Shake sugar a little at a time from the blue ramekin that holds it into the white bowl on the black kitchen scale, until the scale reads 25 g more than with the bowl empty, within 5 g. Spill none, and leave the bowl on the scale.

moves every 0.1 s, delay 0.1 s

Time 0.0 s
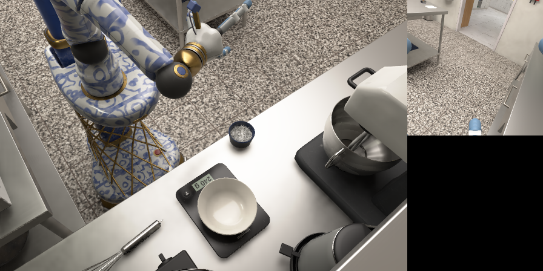C558 R509622414542514590587524456142t500418647i571541647m429541647e424586404

hold
R500503497498502501500t500506500i495497500m505497500
R499509493496505503500t500512500i490494500m510494500
R498514489493508505500t500511500i490494500m510494500
R498517487490510506500t500509499i491495499m509495499
R499519486489512507500t500506500i491495500m509495500
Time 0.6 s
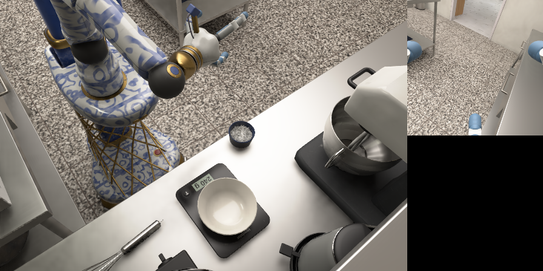C558 R509627410549523584581524447124t500430647i560535647m440535647e422585406

R499521485489512508500t500505500i492495500m508495500
R500521484489512508500t500506500i496498500m504498500
R500521484488513508500i500500499m500500499
R500521486488513508500t500503501i491495500m509495500
R500520487488513508500t500498500i499499500m501499500
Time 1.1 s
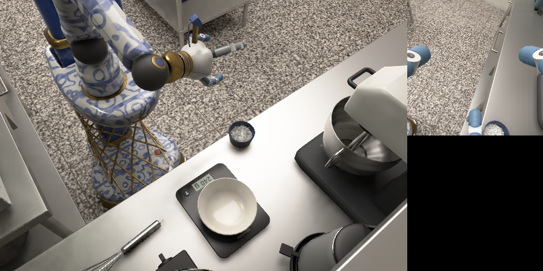C558 R510639401562546564563521425106t500439647i553530646m447530646e419582414

R501521486488513508500t500501500i498499500m502499500
R501521486489512508500t500502499i503502500m497502500
R502520487489512508500
R502521487488513508500
R503521488488513508500
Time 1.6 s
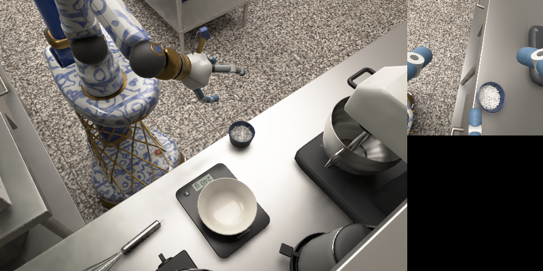C558 R511651392565566537541511409102t500441646i551529647m449529647e418580422

R503521488488513508500
R504521488488513508500
R504521489488513508500
R505522490489512508500
R505523490488513508500
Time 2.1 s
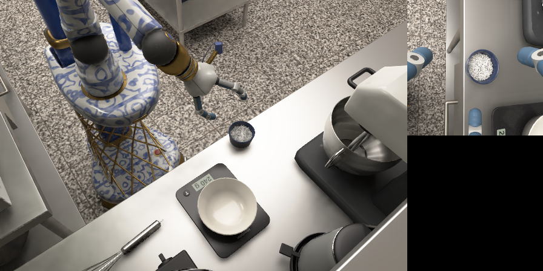C558 R512663384560580505517494402103t500441646i551530647m449530647e417579427

R506523490488513508500
R508522491489512507500
R509521492491510506500
R509519494493508505500
R506513496495505503500
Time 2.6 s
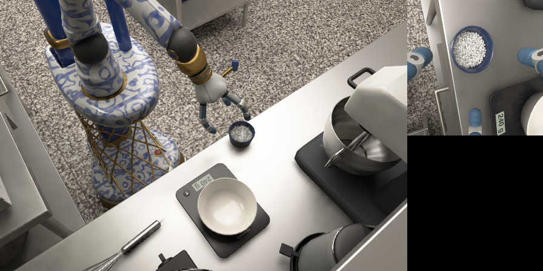C558 R517675379549585479499477403103t500441646i551530647m449530647e423581424

hold
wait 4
R500500500
hold
hold
R507501500500500501500
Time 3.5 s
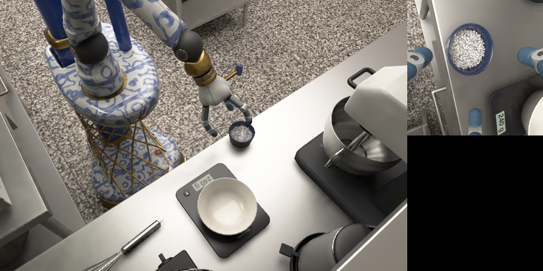C558 R518677378547585475496474404103t500441646i551530647m449530647e426581422

R514503500501500502500
R517510499502500503500
R517515497502500504500
R516519495501500503500
R513522495501500502500
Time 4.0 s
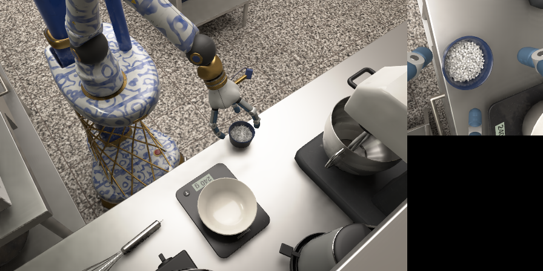C558 R524681378543587477497476403103t500441646i551530647m449530647e434584417

R510520495
R508518496e513508489
R506514496e509507491
R504509497t500504500i498499500m502499500
R502505499t500510500i493496500m507496500
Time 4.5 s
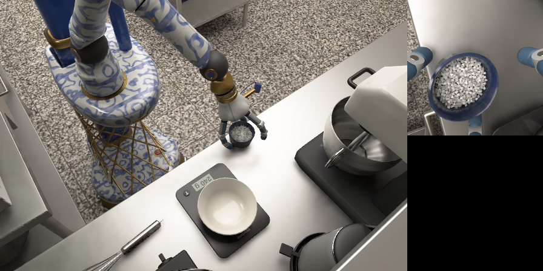C558 R530692375541588478498477403103t500441646i551530647m449530647e442589411

R500503500t500512500i490494500m510494500
R500503500i490494500m510494500
R500502500t500505500i490494500m510494500
R500501500t500505500i490494500m510494500
R500501500t500499500i490494500m499500500
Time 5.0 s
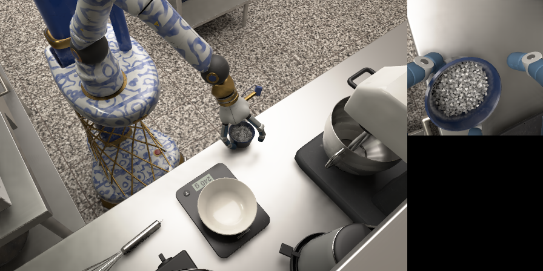C558 R531694375541588478498477403078t500453646i540523647m459524647e444590411

Ri489494500
Ri489494500
Ri489494500
Rt500506500i495497498m508495499
Rt500513499i490494495m516491497
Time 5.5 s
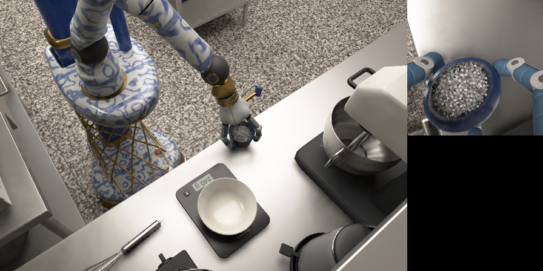C558 R531694375541588478498477403068t500452646i526515647m458524647e444590411

Rt500518497i485491491m523487494
Rt500516497m521487495
Ri486493494m520487495
Rt500518496i485492493m522486494
hold
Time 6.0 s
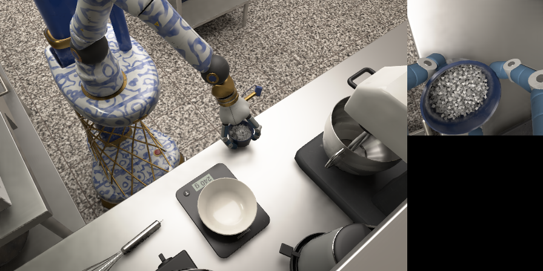C558 R531694375541588478498477403062t500455646i523512645m461524646e444590411

hold
hold
hold
hold
hold
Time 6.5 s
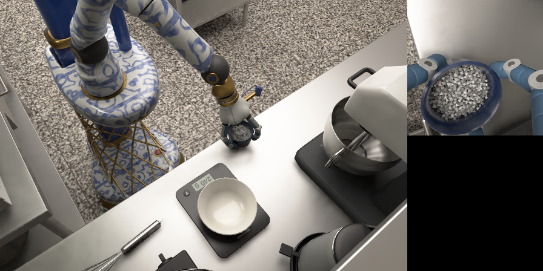C558 R531694375541588478498477403061t500456646i523512645m462525646e444590411

R500490499500501499500
R499478497502502498500
R498468493506504496500
R498463487509507494500
R497465481512508493500
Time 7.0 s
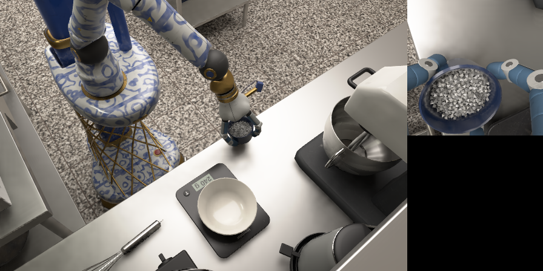C558 R530686374543588480494481402059t500456646i521510644m462525646e439588410

R497470477513509493500
R496476473514510493500
R496481471514510494500
R495485469514509494500
R495490468514509494500
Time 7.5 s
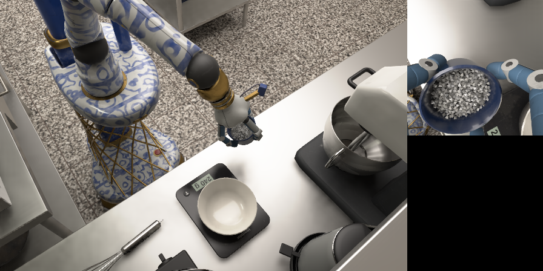C558 R529671361551586493475506403059t500456646i521510644m463525646e431589403

R495494467514509495500
R495496467514510495500
R495499468514510495500
R494501469514509496500
R495502470515508496500
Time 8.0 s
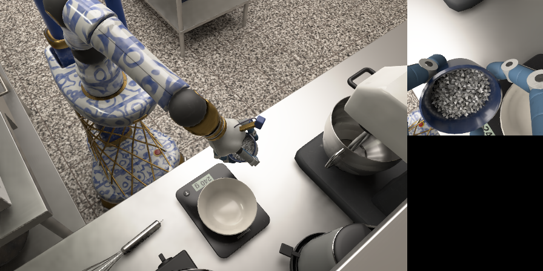C558 R526667344559581506461535415059t500457646i521510644m463526646e429596389

R495503472515508496500
R496505474515509496500e497523474
R496505476515509496500
R496506478515508496500
R496506480515508496500
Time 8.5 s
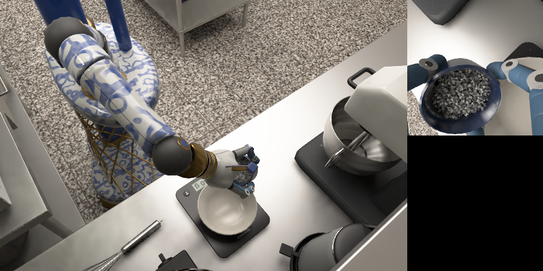C558 R524669329566573518452560436059t500457646i521510644m463526646e429608375

R497506483515508496500
R497506487515508496500
R498504493514508496500
R498502497514508496500
R499502500513508497500
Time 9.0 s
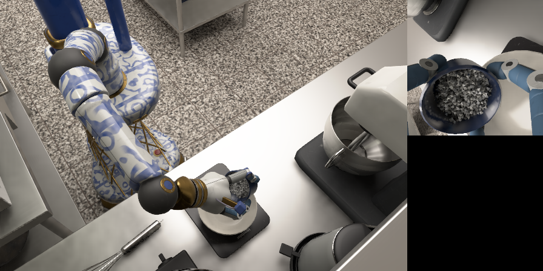C558 R523672321574561527449578463059t500457646i521510644m463526646e428619367

R499502500510507497500
R499500501506504498500
hold
hold
hold
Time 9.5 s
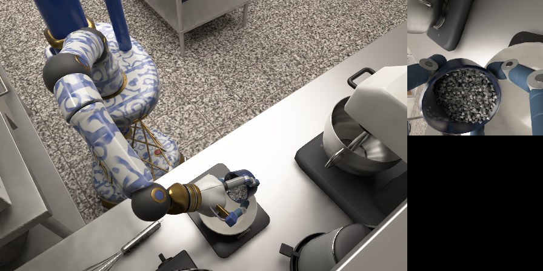C558 R523673321579554529450584480059t500457646i521510644m463526646e425620365

hold
hold
hold
hold
hold
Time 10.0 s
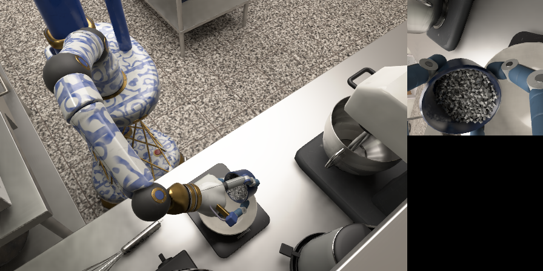C558 R523673321579554529450584480059t500457646i521510644m463526646e425620365

R500499499503499497500
R499498498505498494500
R499498497506498493500
R499498498506498493500
R499498498506498493500i486494494m521482494
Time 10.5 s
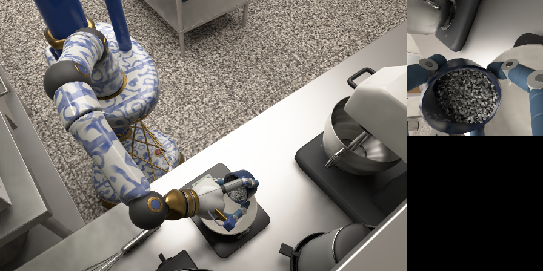C558 R523672320582546533456589484059t500457646i521510644m463526646e424625362

R498498498506498493500
R496498496505499494500
R495499495504499496500
R501499501504499497500
R508499506503499497500
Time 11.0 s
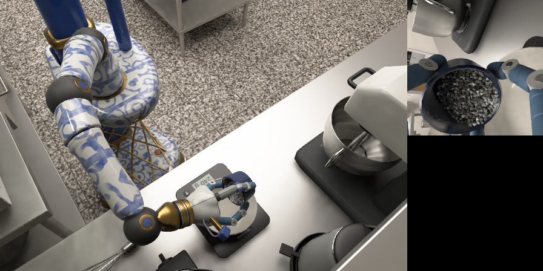C558 R521671318585534540467594492059t500457646i521511644m463526646e423632359

R502499502
R494499495501500499500
R498499498
R507500505
R505500505
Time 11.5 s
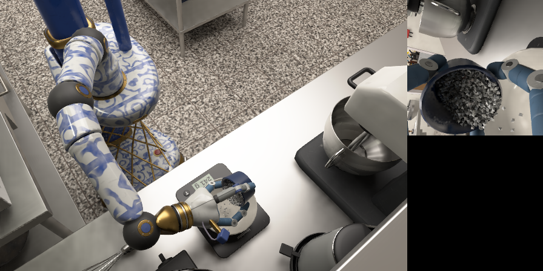C558 R522670319586530542470595495059t500457646i521511644m463526646e424634358

R497499499
R495499497
hold
hold
R500499500
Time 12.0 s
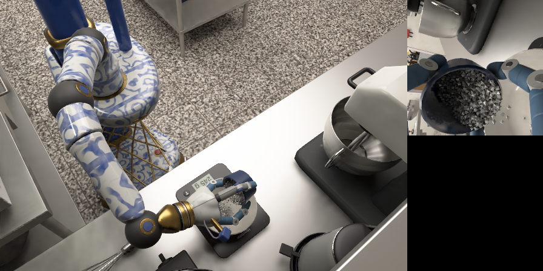C558 R522671319586530542469595495059t500457646i521511644m463526646e424634358

hold
hold
hold
hold
R496499498501500499500
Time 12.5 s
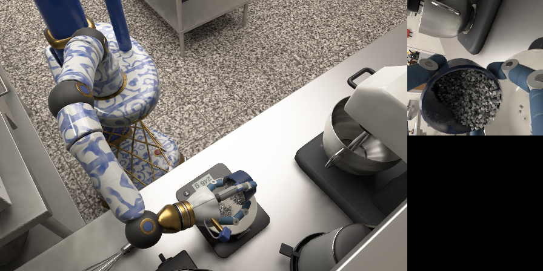C558 R522671319586530542469595495059t500457646i521511644m463526646e424634358

R495499496501500498500
R501499500502500498500
R508500506502500498500
R502500502
R493499495
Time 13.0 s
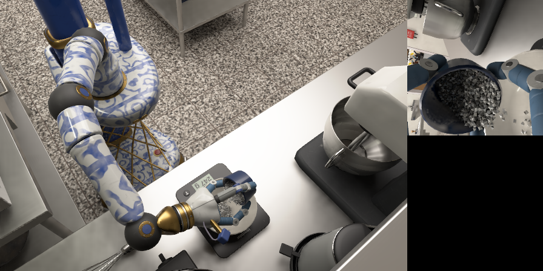C558 R523670319587526543472596497059t500457646i521511644m463526646e424636357

R497499499
R507499506
R505499504
R497500498
hold
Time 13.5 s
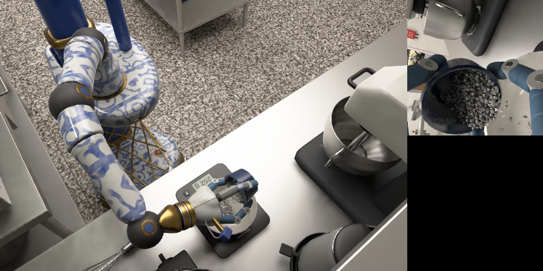C558 R523670320587526542472596497059t500457646i521511644m463526646e424635358

hold
R500499500
hold
hold
hold
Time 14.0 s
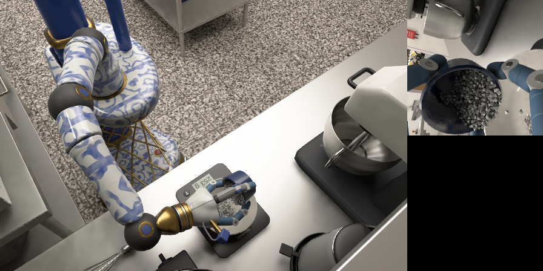C558 R522670319587526542472596497059t500457646i521511644m463526646e423636357

hold
hold
hold
hold
hold
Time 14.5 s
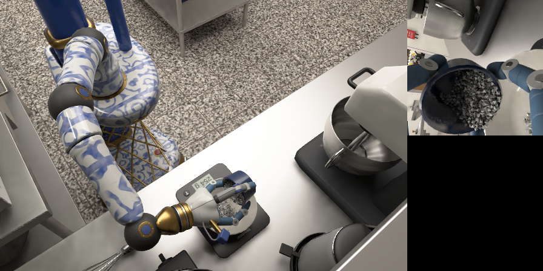C558 R522670319587526542472596497059t500457646i521511644m463526646e423636357

hold
hold
R497499498
R495499497
R502500501
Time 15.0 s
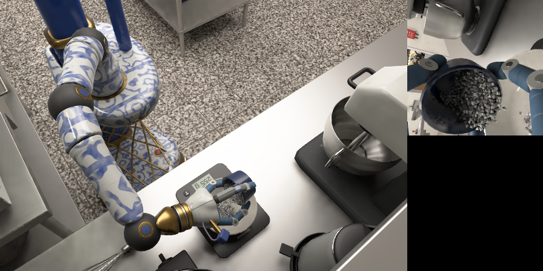C558 R522670319587526542472596497059t500457646i521511644m463526646e423636357

R508500507
R502499502
R493499495
R498500498
R507499506
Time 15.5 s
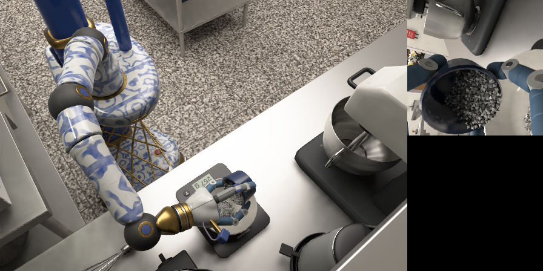C558 R521670318587526542472596497059t500457646i521511644m463526646e423636357

R505499505
R497499498
R495500496
hold
hold
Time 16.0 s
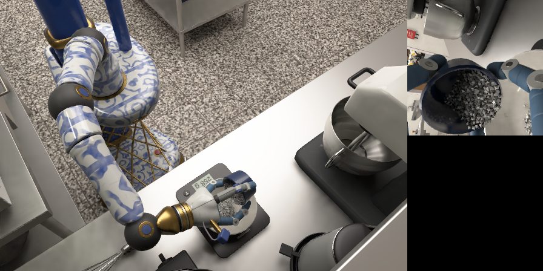C558 R522670319587526542472596497059t500457646i521511644m463526646e423636357

hold
hold
hold
hold
hold
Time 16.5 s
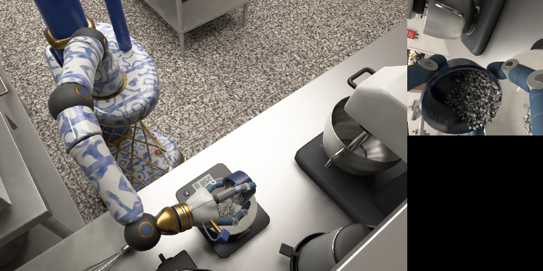C558 R522670319587526542472596497059t500457646i521511644m463526646e423636357

Ri485495494
hold
hold
R498499499
R495499497
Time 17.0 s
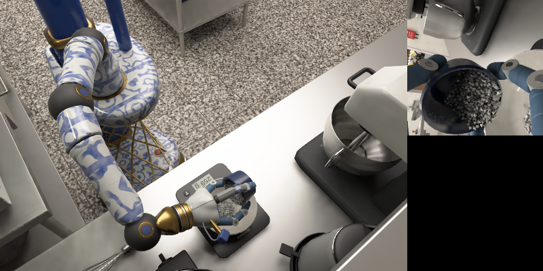C558 R522670319587526542472596497059t500457646i521511644m463526646e423636357

R499500500
R507500506
R505499504
R495499496
R495500496
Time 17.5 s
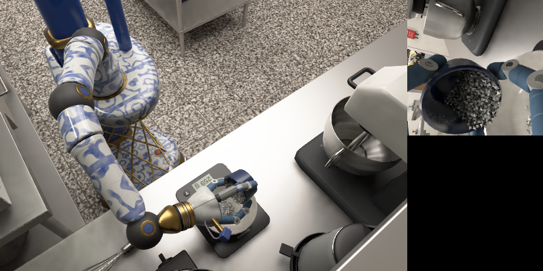C558 R523670320587526543472596497059t500457646i521511644m463526646e424635358

R505499504
hold
R499499500
R495500497
hold
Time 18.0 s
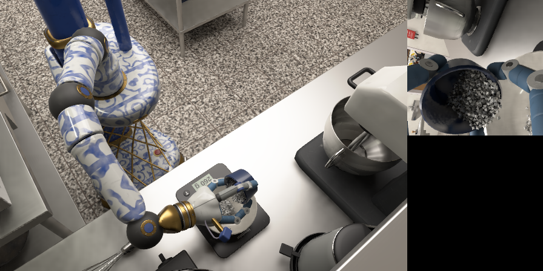C558 R523670319587526542472596497059t500457646i521511644m463526646e424635358

hold
hold
hold
hold
hold
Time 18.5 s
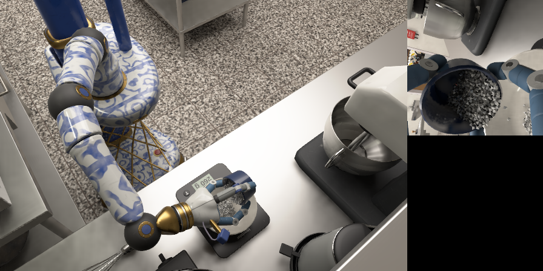C558 R522670319587526542472596497059t500457646i521511644m463526646e423636357

hold
hold
hold
hold
hold
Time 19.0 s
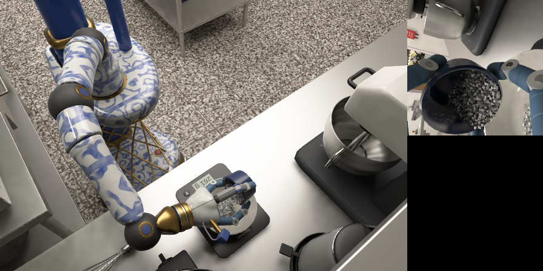C558 R522670319587526542472596497059t500457646i521511644m463526646e423636357

hold
hold
hold
R497499497501500499500t500516497i486493494
R495499496
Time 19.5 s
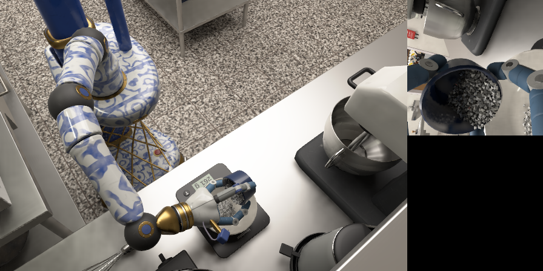C558 R522670319587526542472596497059t500457646i521511644m463526646e423636357

R501500501
R508500507
R502499502
R493499495
R497499498
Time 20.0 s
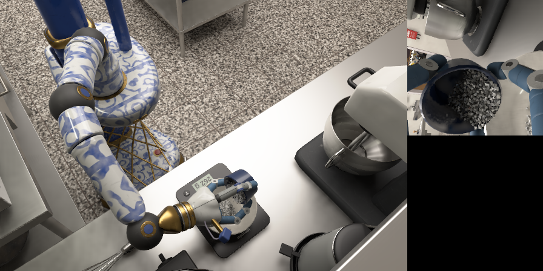C558 R523670319587525543473596498059t500457646i521511644m463526646e423636357

R507499506
R506499505
R498500498
R495500497
hold
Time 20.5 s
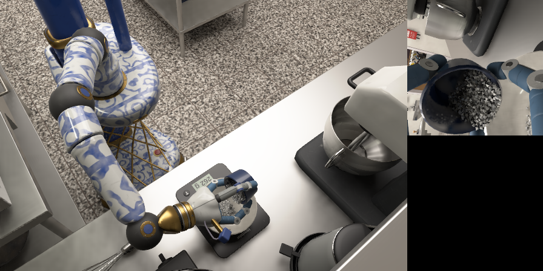C558 R523670319587525543473596498059t500457646i521511644m463526646e424636357

R500499500
hold
hold
hold
R500499500496498501500
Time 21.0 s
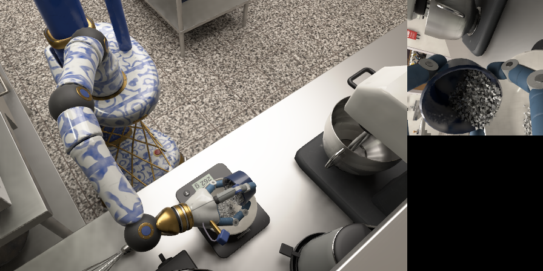C558 R522670319587525543473596498059t500457646i521511644m463526646e423636357

R500498500492495503500
R500497500489494504500
R501497500486493505500
R501497503485493506500
R502497509485493506500
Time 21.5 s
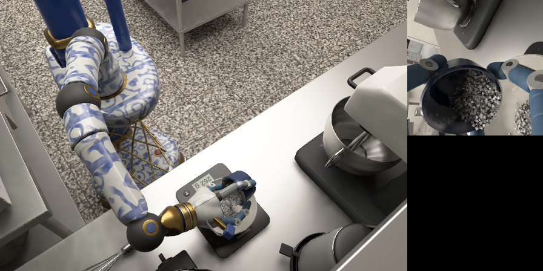C558 R522670319582537545469593480059t500457646i521511644m463526646e428636358

R503496513485492506500
R503496516484492506500
R504497518484493505500
R504496521484493505500
R504497523485493506500e499472517
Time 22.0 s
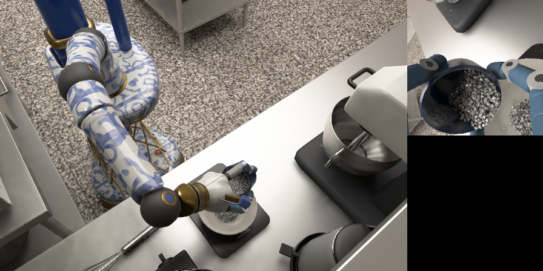C558 R524669326571558541465579449059t500457646i521511644m463526646e431624364

R504498524485492506500
R504498525485492506500
R505499527484492506500
R505500529484492506500
R505501530485492506500
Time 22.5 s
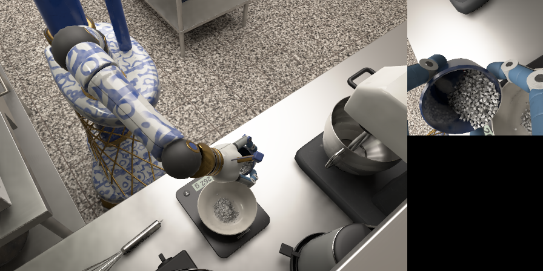C558 R526669339559575530467556424059t500457646i521511644m463526646e432609375

R505503530486492506500
R505504531486491506500
R505506531485491506500
R506508530485491507500
R505511529486491508500
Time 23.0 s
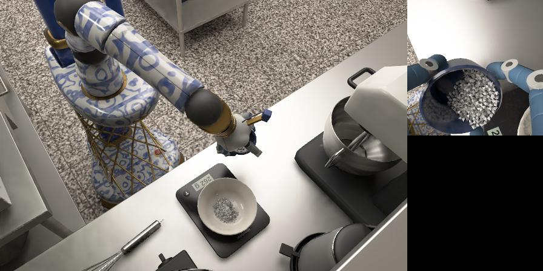C558 R528672356546587515476528407059t500457646i521510644m462526646e434597390

R505514528487491508500
R505518526486491508500
R505521524486491508500
R503522519488492507500
R502524515490494506500
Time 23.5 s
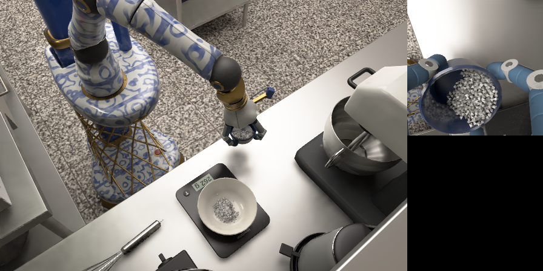C558 R531682370532595497491500400059t500457646i521510644m462526646e441593401

R502524511491495506500
R501522507493496505500
R500517504
R500511501499499501500
R499505500
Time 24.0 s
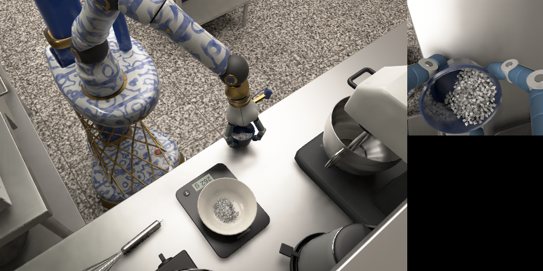C558 R531694375525596486500486401059t500457646i521510644m462525646e449595405

hold
hold
R500500500
hold
Rt500515497i487495495m520485495
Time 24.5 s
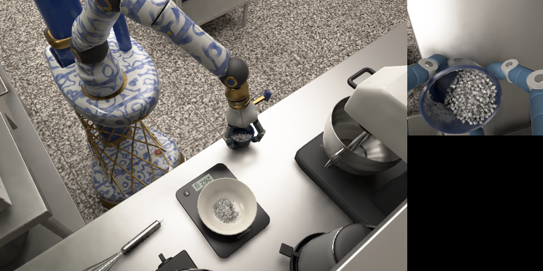C558 R531695375524596486501485401059t500457646i521510644m462525646e449595405

Rt500507499i494498498m509493499
Rt500499500i500500501m500500501
R500500500i501500500m499500500
Rt500498500i502501500m499500500
Rt500498500m499500499
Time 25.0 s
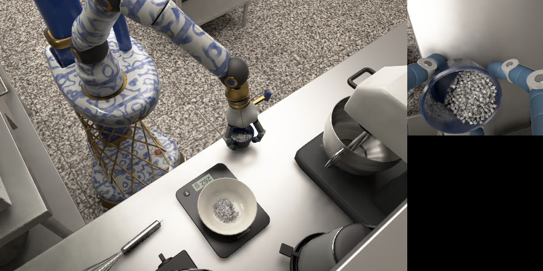C558 R531695375524596486501485401063t500455646i522511645m460527647e449595405

Rt500496500i503502500m497501500
Rt500489500i514509501m491503499
Rt500482500i524515502m487505500
Rt500480500i524515502m489504500
Rt500483499m494501500
Rt500488499i508505500m499499500
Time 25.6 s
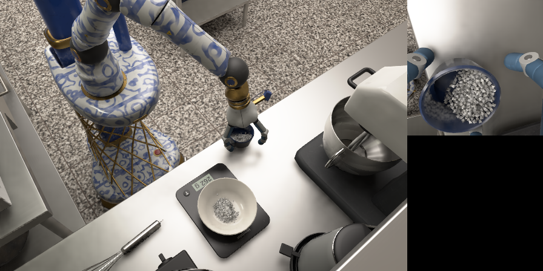C558 R531695375524596486501486401098t500439647i543524647m449531647e449595405

Rt500502500m501498500
R499497501t500508501
R498492502t500510501m500498500
R495483503t500510501i495498500m505497501
R492475504499500499500t500511500i490495499m510494500
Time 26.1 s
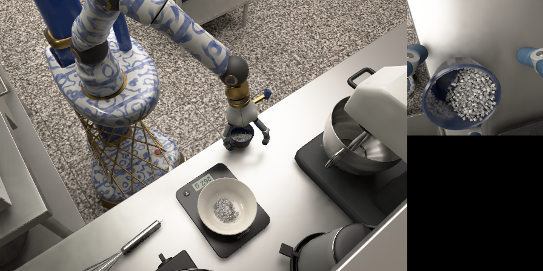C558 R531694375524596486501485401105t500437647i551529647m448530647e449595406

R489469506497500495500t500501500i501501500m501500500
R485465508495500490500t500498500m497502500
R483465509493500486500m495503500
R482467510492500485500
R483468510494500487500
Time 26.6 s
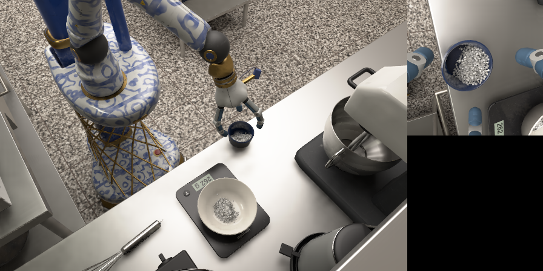C558 R524677379537590479498478402100t500441647i550529647m450529647e434584417

R483469510496499490500
R488480507498499495500
R495492502499500499500
hold
R500500500500500500500
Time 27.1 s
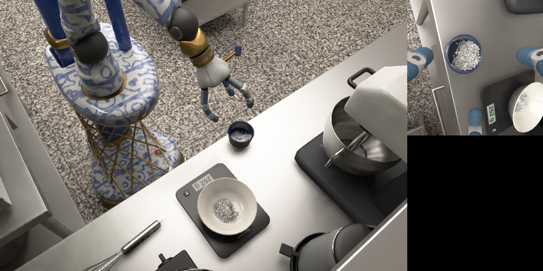C558 R517665382551582473495471404101t500441647i551529647m449529647e419579430

hold
R500500500
hold
hold
hold
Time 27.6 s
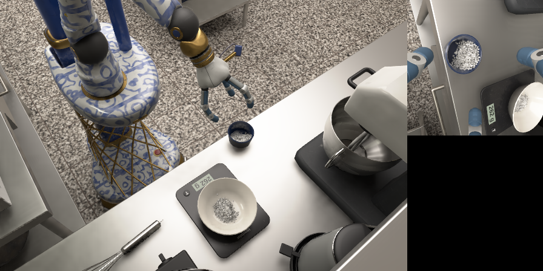C558 R517665382551582473495471404101t500441647i551529647m449529647e419579430

hold
hold
hold
hold
hold
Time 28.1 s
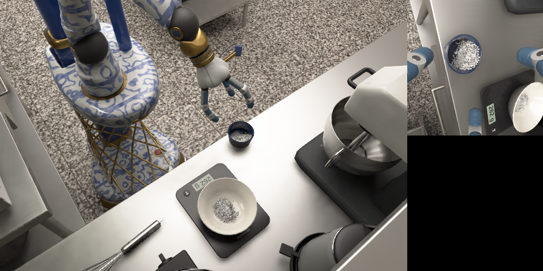C558 R517665382551582473495471404101t500441647i551529647m449529647e419579430

hold
hold
hold
hold
hold
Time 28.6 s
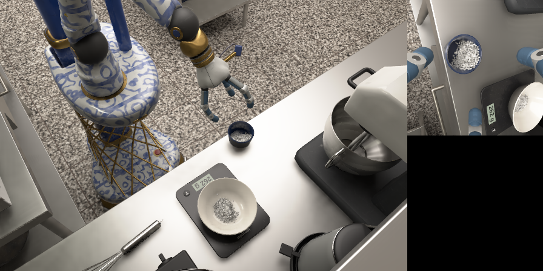C558 R517665382551582473495471404101t500441647i551529647m449529647e419579430

done
